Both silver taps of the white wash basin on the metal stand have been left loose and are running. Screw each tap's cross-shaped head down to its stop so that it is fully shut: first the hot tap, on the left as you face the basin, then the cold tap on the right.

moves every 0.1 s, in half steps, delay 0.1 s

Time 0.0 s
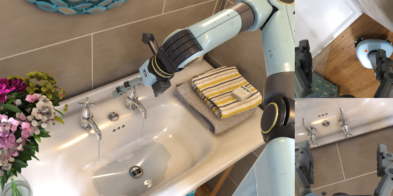C546 R509650399464590524414479453104e594594432 L420684201500600500516500599104e496653206

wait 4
R500496500 L500496500
R500484500e501482498 L500484500e500486500
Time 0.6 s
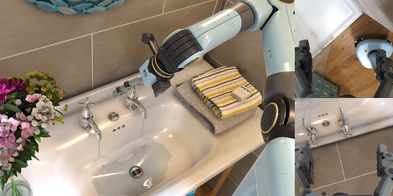C546 R509650399464590524414479453104e594594432 L420684201500600500516500599104e496653206

R502470501e501466498 L500470500e500470500
R501456498e501448498 L500456500e500456500
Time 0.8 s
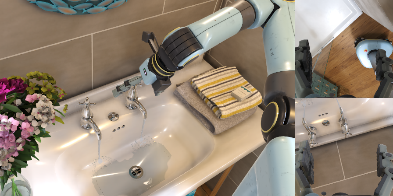C546 R509649399465590524414479453104e594592431 L420683202500600500516500599104e495652206

R503448499e502428494 L502446501e500450500
R500444500e503424492 L503442499e500448500
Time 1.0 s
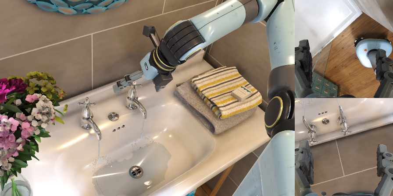C546 R509644399464590524414479453104e594587431 L420678202500600500516500599104e495648206

R500446500e502430494 L501446498e500450500
R500452500e501440496 L500454500e500452500
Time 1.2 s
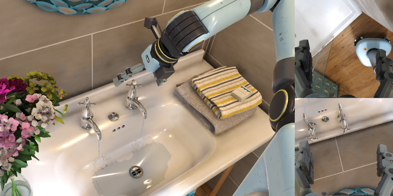C546 R509638399464590524414479453104e594579430 L421672202500600500516500599104e495643206

R500456500e501448498 L500456500e500454500
R500456500e501452498 L500456500e500456500
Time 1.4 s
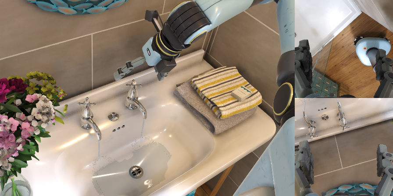C546 R509632399465590524414479453104e595573430 L420666202500600500516500599104e495638206

R501456498e501452498 L500456500e500458500
R501458498e501454498 L500458500e500458500
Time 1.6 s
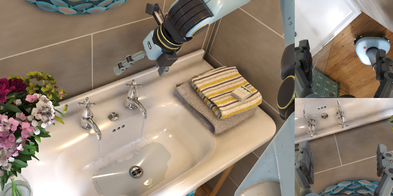C546 R509629400464590524414479453104e595568430 L420663201500600500516500599104e495633206

R501460498e500458500 L502460501e502460501
R502458501e500456500 L503458499e502458501
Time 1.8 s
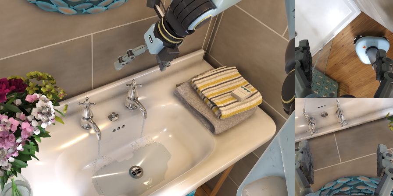C546 R509624399464590524414479453104e595563430 L420658201500600500516500599104e495629206

R502458501e500454500 L500456500e500456500
R500460500e499458502 L501460498e500458500
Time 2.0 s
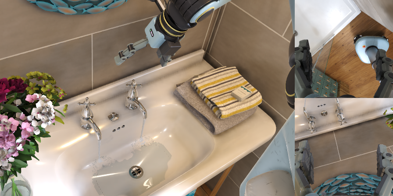C546 R509620399465590524414479453104e595558430 L421654202500600500516500599104e495625206

R500470500e496474505 L500470500e504462501
R500482500e498488506 L502484501e504476499
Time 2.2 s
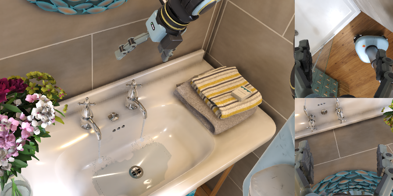C546 R509617399464590524414479453104e595554430 L420651201500600500516500599104e495620206

hold
hold
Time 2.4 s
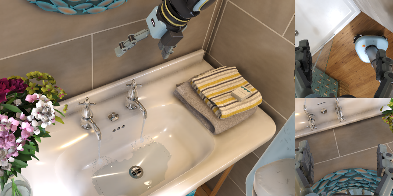C546 R509615399464590524414479453104e594552430 L420649202500600500516500599104e496617206

hold
hold
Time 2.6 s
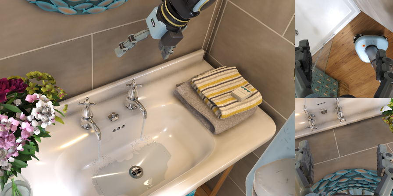C546 R509615399464590524414479453104e594553430 L421649202500600500516500599104e496617206

hold
hold
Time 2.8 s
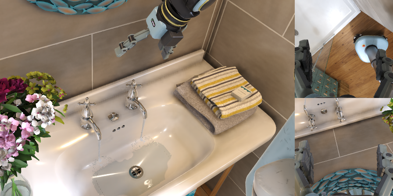C546 R509615399464590524414479453104e594553430 L420649202500600500516500599104e496617206

hold
R492500504497504503500
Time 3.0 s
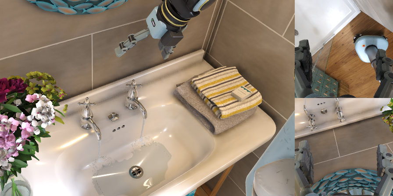C546 R509615399464590524414479453104e594553430 L421649202500600500516500599104e496617206

R480498514493512508500
R465500528485522514500
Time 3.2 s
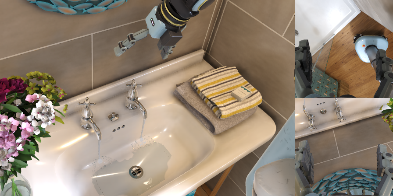C546 R508615400464590524414478454104e594553430 L421649202500600500516500599104e496617206

R451502542478534520500
R440506556472544524500e495568509
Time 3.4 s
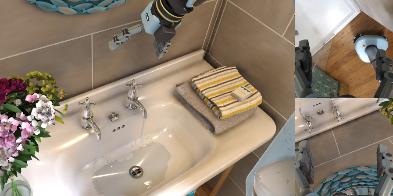C546 R504615403461590521412470464104e594558432 L421649201500600500516500599104e496617206

R434514568468552525500e497566503 L500498500
R434526579464558525500e491590501
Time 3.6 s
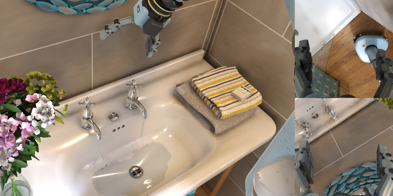C546 R499615407458589520410462477104e594567433 L421649202500600500516500599104e496617206

R436544586457566525500
R444568593454572522500
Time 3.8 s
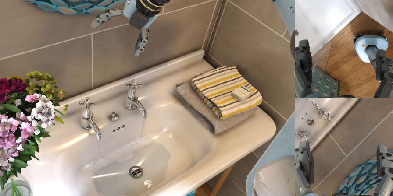C546 R492618415454587517412453500104e593575433 L420648201500600500516500599104e496617206

R451590591451574519500
R462612580451574513500
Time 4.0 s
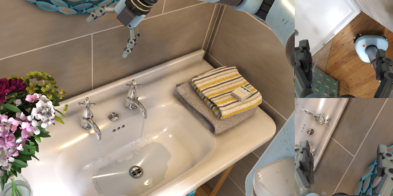C546 R486626427451586514422450536104e591588432 L420649201500600500516500599104e496617206

R474632563451574506500
R483646543451570500500
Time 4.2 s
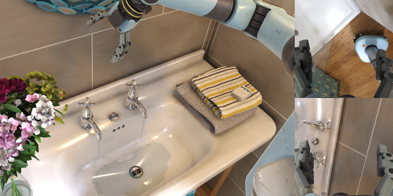C546 R482638434451587511436456563104e589601429 L420649202500600500516500599104e496617206

R491654525455564497500
R499652504460558493500
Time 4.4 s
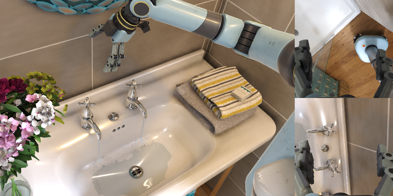C546 R481654438454589507453469583104e585613424 L420649201500600500516500599104e496617206

R505642487465550490500
R505622474470540489500
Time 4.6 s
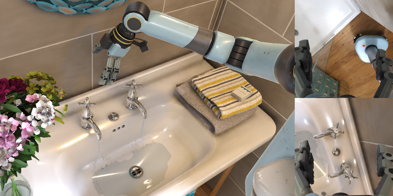C546 R481669438458591503470483594104e582623418 L420649202500600500516500599104e496617206

R506598470476532490500
R505570472484522492500
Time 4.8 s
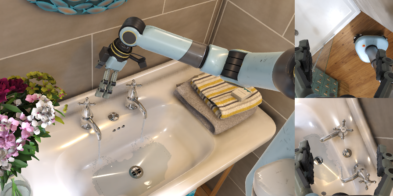C546 R481681435461592499482493598104e579630412 L420649201500600500516500599104e496617206

R506542483491514495500
R505518493
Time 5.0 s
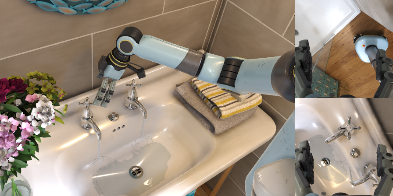C546 R482688433464593497489499599104e578633409 L420649201500600500516500599104e496617206

hold
hold
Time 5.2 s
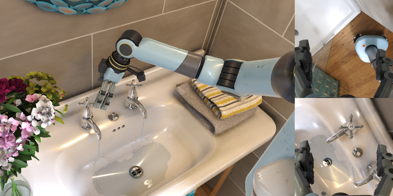C546 R482689432464593497490500600104e577635408 L420649201500600500516500599104e496617206

hold
hold
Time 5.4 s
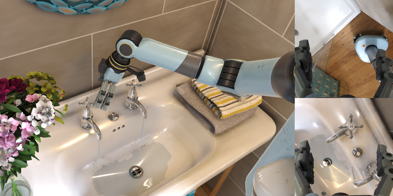C546 R482689432464593497490500600104e577635408 L420649201500600500516500599104e496617206

hold
hold
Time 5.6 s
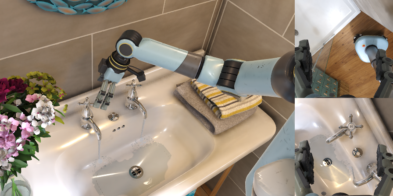C546 R482689432464593497490500600104e577635408 L420649201500600500516500599104e496617206

hold
hold
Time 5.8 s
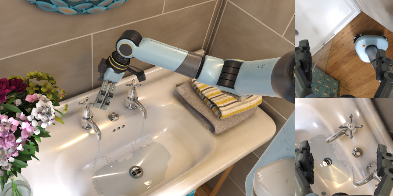C546 R482689432464593497490499600104e577634408 L420649201500600500516500599104e496617206

hold
hold
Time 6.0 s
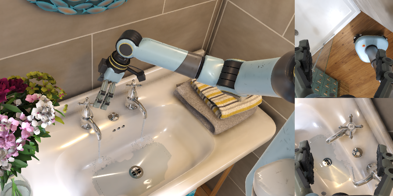C546 R482689432464593497490499600104e577634408 L420649201500600500516500599104e496617206

hold
hold
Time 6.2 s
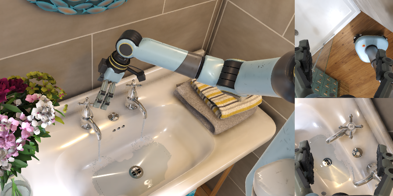C546 R482689432464593497490499600104e577634408 L420649201500600500516500599104e496617206

R489512509498500499486
R473530516498502499500
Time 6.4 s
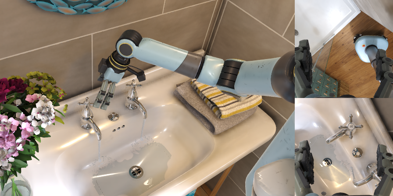C546 R482689432464593497490499600104e577634408 L420649201500600500516500599104e496617206

R457556519500504500500
R450572516502504501500
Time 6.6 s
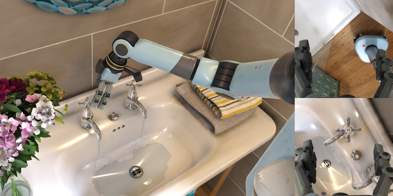C546 R479693434464593496491501600091e573635406 L421648201500600500516500599104e496617206

R456572510
R468558506
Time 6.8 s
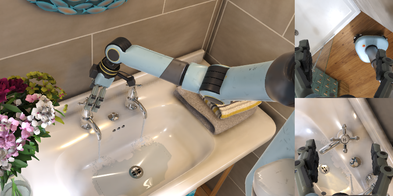C546 R475699436464593497492500600090e566637402 L420649201500600500516500599104e496617206

R480542502
R487528500
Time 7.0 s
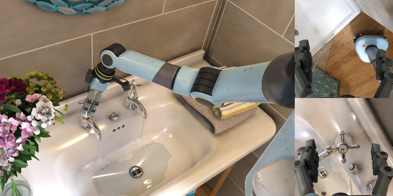C546 R471706436464593497492500600090e559637399 L420649201500600500516500599104e496617206

R494514498
R500504500500502500500
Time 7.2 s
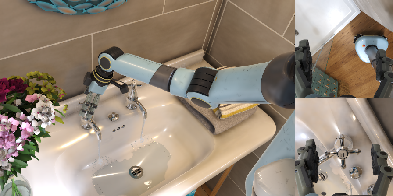C546 R470709436464593497492500600090e556637398 L420649201500600500516500599104e496617206

R502500501
hold
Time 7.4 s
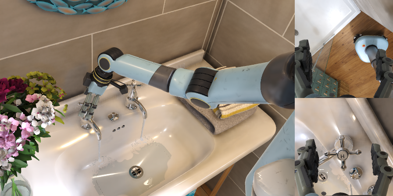C546 R470709436464593497493500600090e556637397 L420649201500600500516500599104e496617206

hold
hold
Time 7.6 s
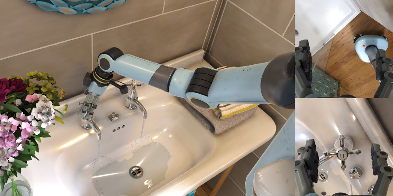C546 R470709436464593497493500600090e556637397 L420649201500600500516500599104e496617206

hold
R503498499500498500466
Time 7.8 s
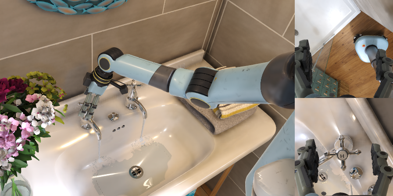C546 R470709436464593497493500600090e556637397 L420649201500600500516500599104e496617206

R503496499
R504496501500498500500
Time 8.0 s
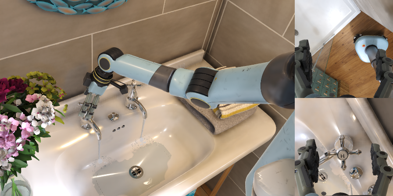C546 R470709436464593497492500600089e556637397 L420649201500600500516500599104e496617206

R502498501500500500500
R502500501500508500500
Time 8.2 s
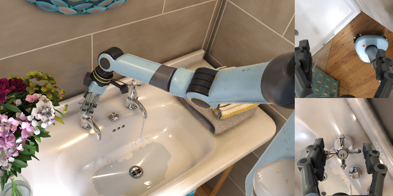C546 R470709436464593496492501600063e556637398 L420649201500600500516500599104e496617206

R501500503502518501500
R501500503502530501500
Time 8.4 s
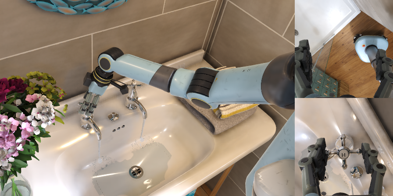C546 R470709436464593498495500600062e556637397 L420649201500600500516500599104e496617206

R501500503500538500500
R501500503500542500500
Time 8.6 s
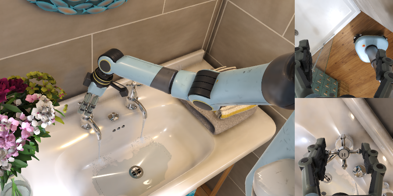C546 R470709436464593502506500600062e558638397 L420649201500600500516500599104e496617206

R501500503500542500500
R501500503500542500500
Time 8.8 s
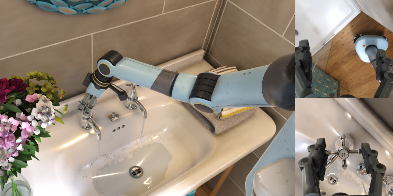C546 R470709436465593507521500598062e558639396 L420649201500600500516500599104e496617206

R501500503500542500500
R502500501499542502500
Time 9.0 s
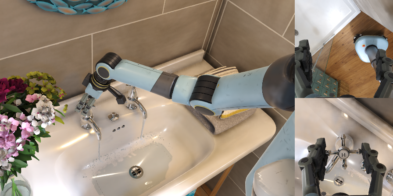C546 R470709436467593512535500594062e559640394 L420649201500600500516500599104e496617206

R502500501499542502500
R504500501500540500500
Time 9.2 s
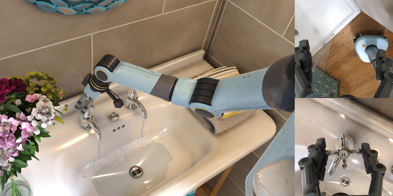C546 R470709436468593517548500588062e559641393 L420649201500600500516500599104e496617206

R504500501500540500500
R502500501500542500500
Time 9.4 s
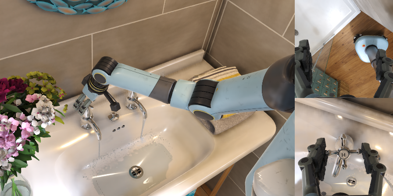C546 R470709436470593521557500582062e558642392 L420649201500600500516500599104e496617206

R502500501500542500500
R503500499498540499500
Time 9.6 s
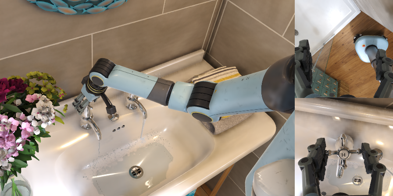C546 R470709436475593526571500570062e557642390 L420649201500600500516500599104e496617206

R503500499498536499500
R503500499500530500500
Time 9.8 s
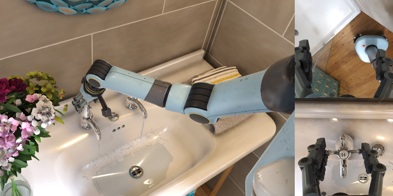C546 R470709436479593529580500560062e555642389 L420649201500600500516500599104e496617206

R503500499500522500500
R502500501499516502500
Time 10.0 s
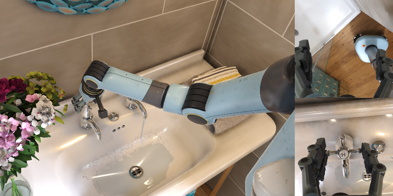C546 R470709436481593530584500555062e553642388 L420649201500600500516500599104e496617206

R502500501500510500504
hold
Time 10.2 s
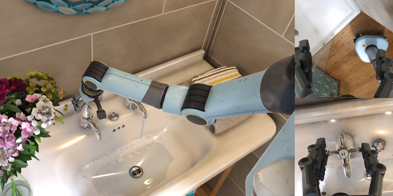C546 R471709436482593531586500551062e553642387 L420649201500600500516500599104e496617206

hold
hold
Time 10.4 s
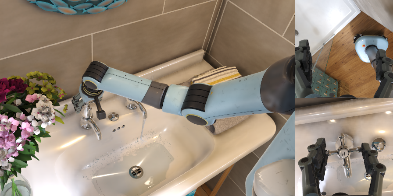C546 R471709436482593532587500550062e553642387 L420649201500600500516500599104e496617206

hold
hold
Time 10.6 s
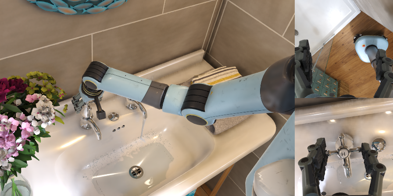C546 R471709436482593532587500550062e553642387 L420649201500600500516500599104e496617206

hold
hold
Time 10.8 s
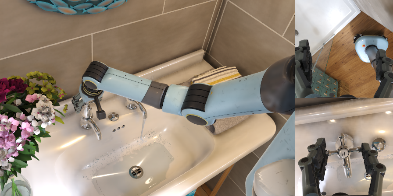C546 R471709436482593532587500550062e553642387 L420649201500600500516500599104e496617206

hold
R499500502500502500528
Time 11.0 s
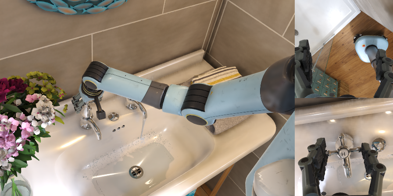C546 R471709436482593532587500550062e553642387 L420649201500600500516500599104e496617206

hold
hold
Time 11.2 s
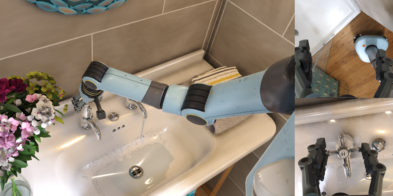C546 R471709436482593532587500550062e553642387 L420649201500600500516500599104e496617206

R501498498
hold
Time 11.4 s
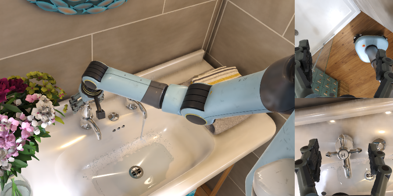C546 R470709437482593532587500549088e552642387 L420649202500600500516500599104e496617206

hold
hold
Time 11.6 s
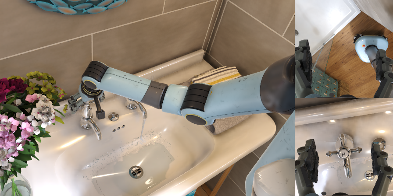C546 R470709436482593532587500549090e552642387 L420649201500600500516500599104e496617206

R503492499
R506480494500498500500
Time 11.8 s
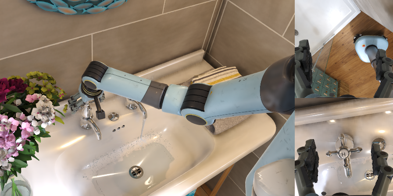C546 R470709436482593532587500549090e552642387 L420649201500600500516500599104e496617206

R515464494500488500500
R523454495500478500500
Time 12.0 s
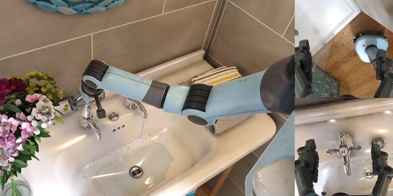C546 R471706436482593532587500550090e553642387 L420649201500600500516500599104e496617206

R535448504500470500500
R545448511498464499500
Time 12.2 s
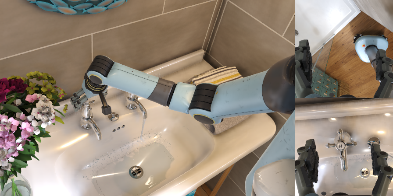C546 R474701435479593530582500557090e558643389 L420649201500600500516499599104e496617206

R555454523498460499500
R561462532500460500500
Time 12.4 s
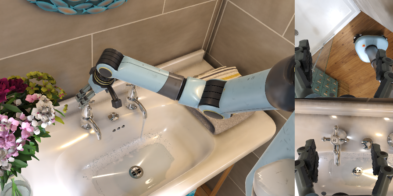C546 R478696437476593527574500567090e565643394 L420649201500600501516499599104e496617206

R567472540501460498500
R569480545501460498500
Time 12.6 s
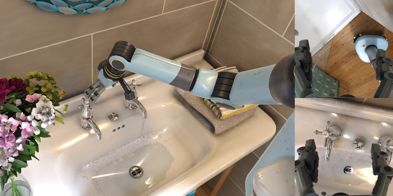C546 R484693440472593523564500577090e574640401 L420649201500600501516499599104e496617206

R571490552498460499500
R570498554498460499500
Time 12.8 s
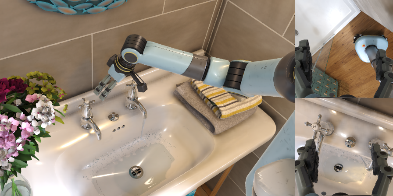C546 R489691443471593521556499583090e582635408 L420649201500600501516499599104e496617206

R568506555498460499500
R564514554500462500500
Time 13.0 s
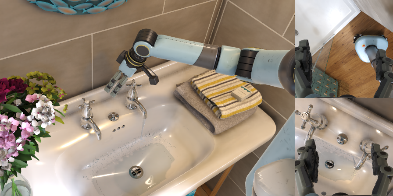C546 R498691450468594514540500592090e589628414 L421649201500600501516499599104e496617206

R557522554500462500500
R551530549501462498500
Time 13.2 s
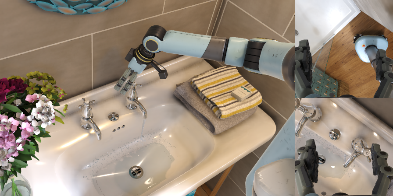C546 R503692454466594511531500595090e594622418 L421649201500600501516499599104e496617206

R538538543501462498500
R527546537500462500500 L500500500
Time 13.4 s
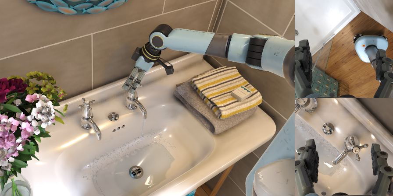C546 R509696461465594505515500599090e595619420 L421649201500600500516500599104e496617206

R516546527500464500500
R506544515503470499500
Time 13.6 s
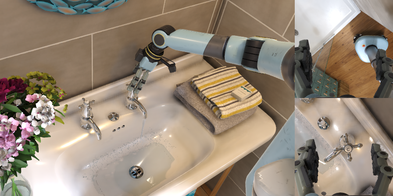C546 R512701464465594500502501600090e593621419 L420649201500600500516500599104e496617206

R497536508503480499500
R493532502
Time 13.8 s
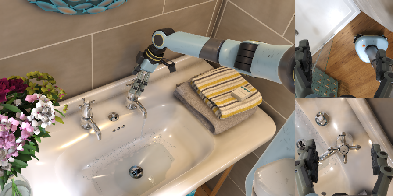C546 R512705465465594497492500600090e588624417 L420649202500600500516500599104e496617206

R496520501
R496510499
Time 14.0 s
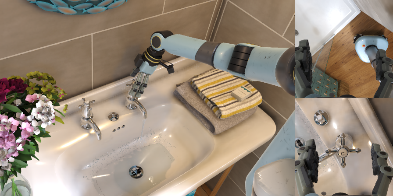C546 R511708465465594496490501599090e584626416 L420649201500600500516500599104e496617206

hold
hold
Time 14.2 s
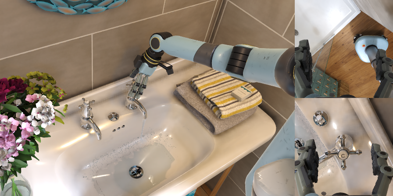C546 R511709466465594496490500599090e583627415 L420649201500600500516500599104e496617206

hold
hold
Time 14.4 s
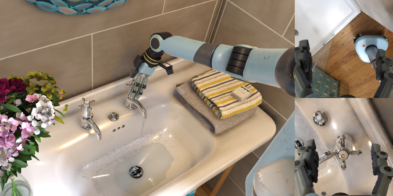C546 R511709466466594496490500599090e583627415 L420649201500600500516500599104e496617206

hold
R502498501500500500466
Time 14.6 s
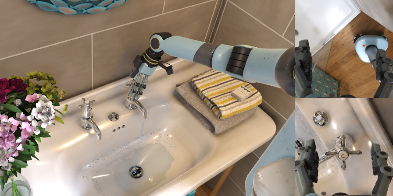C546 R511709466466594496490500599090e583627415 L420649201500600500516500599104e496617206

hold
R502498501500502500500
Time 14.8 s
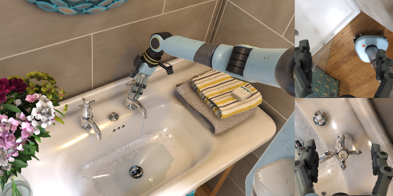C546 R511709466466594496490500599090e583627415 L420649201500600500516500599104e496617206

hold
R501500498500510500500
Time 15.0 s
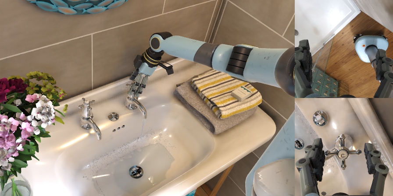C546 R511709466466594497491500600065e583627415 L420649201500600500516500599104e496617206

R499500502502518501500
R499500502500530500500
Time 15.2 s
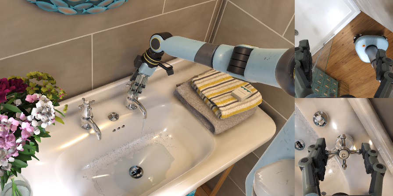C546 R511709465466594497493500600062e584627415 L420649201500600500516500599104e496617206

R501500503500538500500
R501500503500542500500
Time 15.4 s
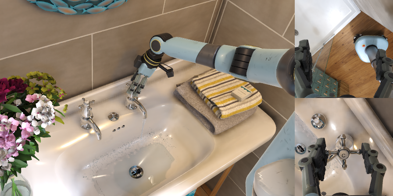C546 R511709465466594502506500600062e586627415 L421649201500600500516500599104e496617206

R502500501500542500500
R502500501499542502500
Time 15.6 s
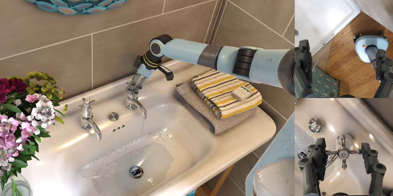C546 R511709466466594507520500598062e588627415 L420649201500600500516500599104e496617206

R502500501499542502500
R502500501500542500500
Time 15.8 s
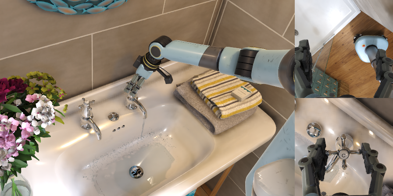C546 R511709466467594512534500594062e589627415 L420649201500600500516500599104e496617206

R503500499500542500500
R503500499500542500500
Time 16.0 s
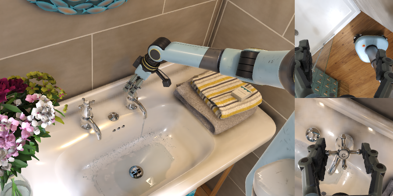C546 R511709466469594517548500588062e590628414 L420649201500600500516500599104e496617206

R503500499500542500500
R503500499500542500500
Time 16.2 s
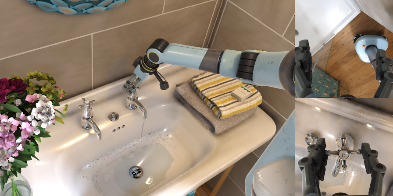C546 R511709466472594521560500580062e591629414 L420649202500600500516500599104e496617206

R503500499500542500500
R503500499500538500500
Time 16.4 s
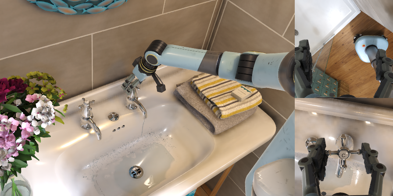C546 R511709466475594525571500571062e590630413 L420649202500600500516500599104e496617206

R501500496498536499500
R501500496498530499500
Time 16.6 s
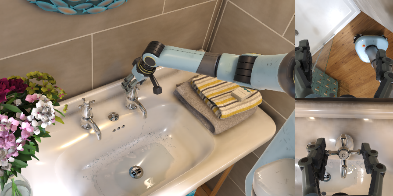C546 R512709466479594528579500561062e589631412 L420649202500600500516500599104e496617206

R501500496498524499500
R501498498500516500500
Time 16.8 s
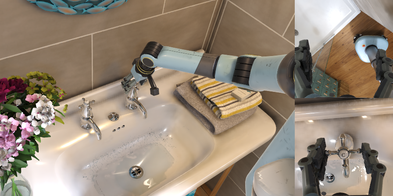C546 R512709466482594530584500554062e588632411 L420649202500600500516500599104e496617206

hold
hold
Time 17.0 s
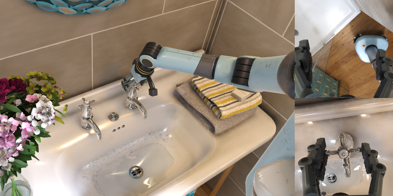C546 R512709466483594530586500551062e588632411 L420649201500600500516500599104e496617206

R500498500499504502540
R500498500499504502540
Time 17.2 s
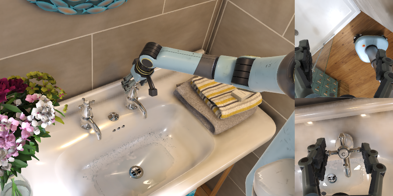C546 R512709466483594530586499550062e588632411 L421649201500600500516500599104e496617206

R500500500500504500540
R500500500500502500534
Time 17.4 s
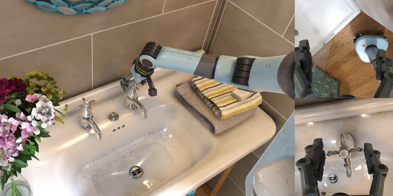C546 R512708466483594530587500549076e588632411 L420649201500600500516500599104e496617206

hold
hold
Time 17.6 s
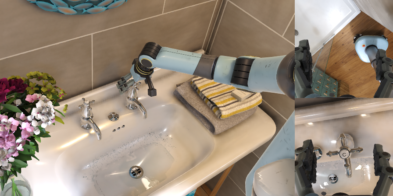C546 R512709466483594531587500549102e587632410 L420649201500600500516500599104e496617206

R503498499
R505486493
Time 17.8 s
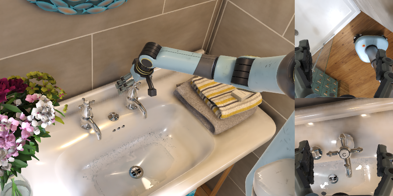C546 R512708466483594531587500549104e587632411 L420649201500600500516500599104e496617206

R507468486
R513444475
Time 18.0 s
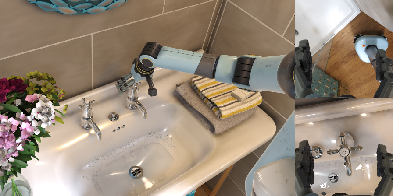C546 R512707465483594531587500549104e588632411 L420649202500600500516500599104e496617206

R518428462
R522418444
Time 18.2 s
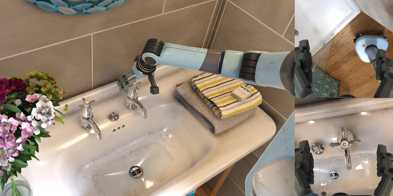C546 R513701462483593531587500549104e592629413 L420649202500600500516500599104e496617206

R526420426
R527430410
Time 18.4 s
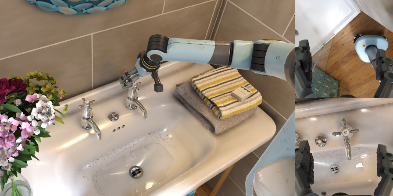C546 R515694458483593531587500549104e598622418 L420649202500600500516500599104e496617206

R526444401
R523462404
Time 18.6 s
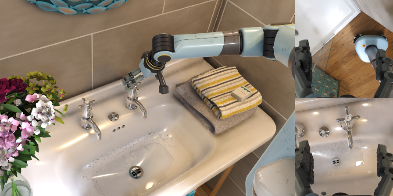C546 R518686447482593532587500549104e603611423 L421649201500600500516500599104e496617206

R519476415
R515488433
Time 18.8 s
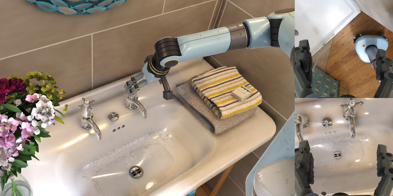C546 R520682438482593532587500549104e604603426 L420649201500600500516500599104e496617206

R512494453
R507498475
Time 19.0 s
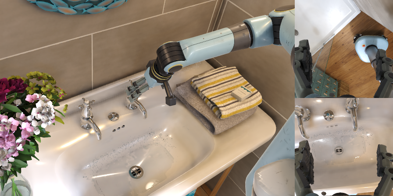C546 R521681432482593531587500549104e605601427 L420649201500600500516500599104e496617206

hold
hold
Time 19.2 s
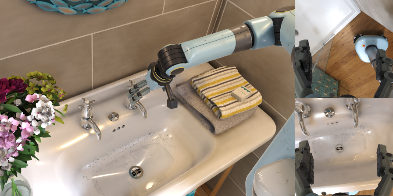C546 R522681430483593531587500549104e605601427 L420649201500600500516500599104e496617206

hold
hold
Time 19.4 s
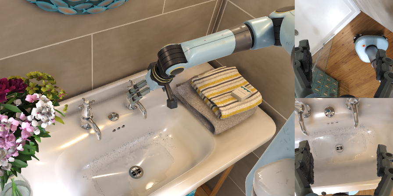C546 R522681430483594531587500549104e605601427 L420649202500600500516500599104e496617206

hold
hold
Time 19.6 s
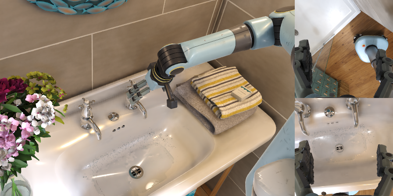C546 R522681430483594531587500549104e605601427 L420649201500600500516500599104e496617206

hold
hold
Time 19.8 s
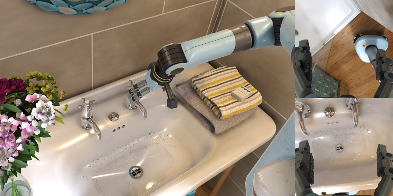C546 R522681430483594531587500549104e605601427 L420649201500600500516500599104e496617206

hold
hold
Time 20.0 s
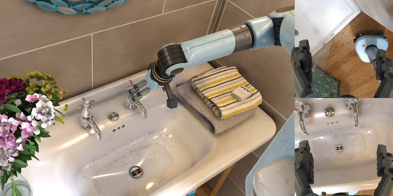C546 R522681430483594531587500549104e605601427 L420649202500600500516500599104e496617206

hold
hold
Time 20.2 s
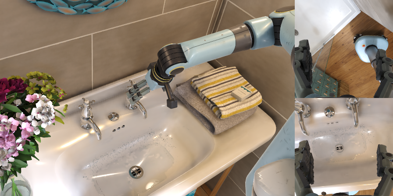C546 R522681430483594531587500549104e605601427 L420649201500600500516500599104e496617206

hold
hold
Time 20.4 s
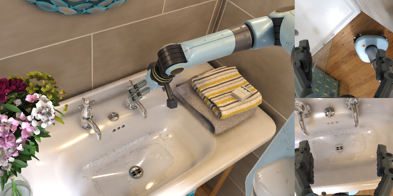C546 R522681430483594531587500549104e605601427 L420649201500600500516500599104e496617206

hold
hold
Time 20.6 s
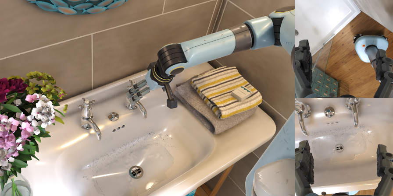C546 R522681430483594531587500549104e605601427 L420649201500600500516500599104e496617206

hold
hold
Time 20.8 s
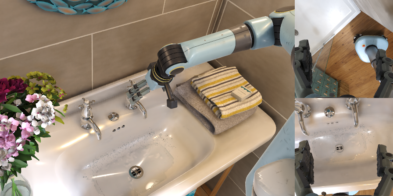C546 R522681430483594531587500549104e605601427 L420649201500600500516500599104e496617206

done
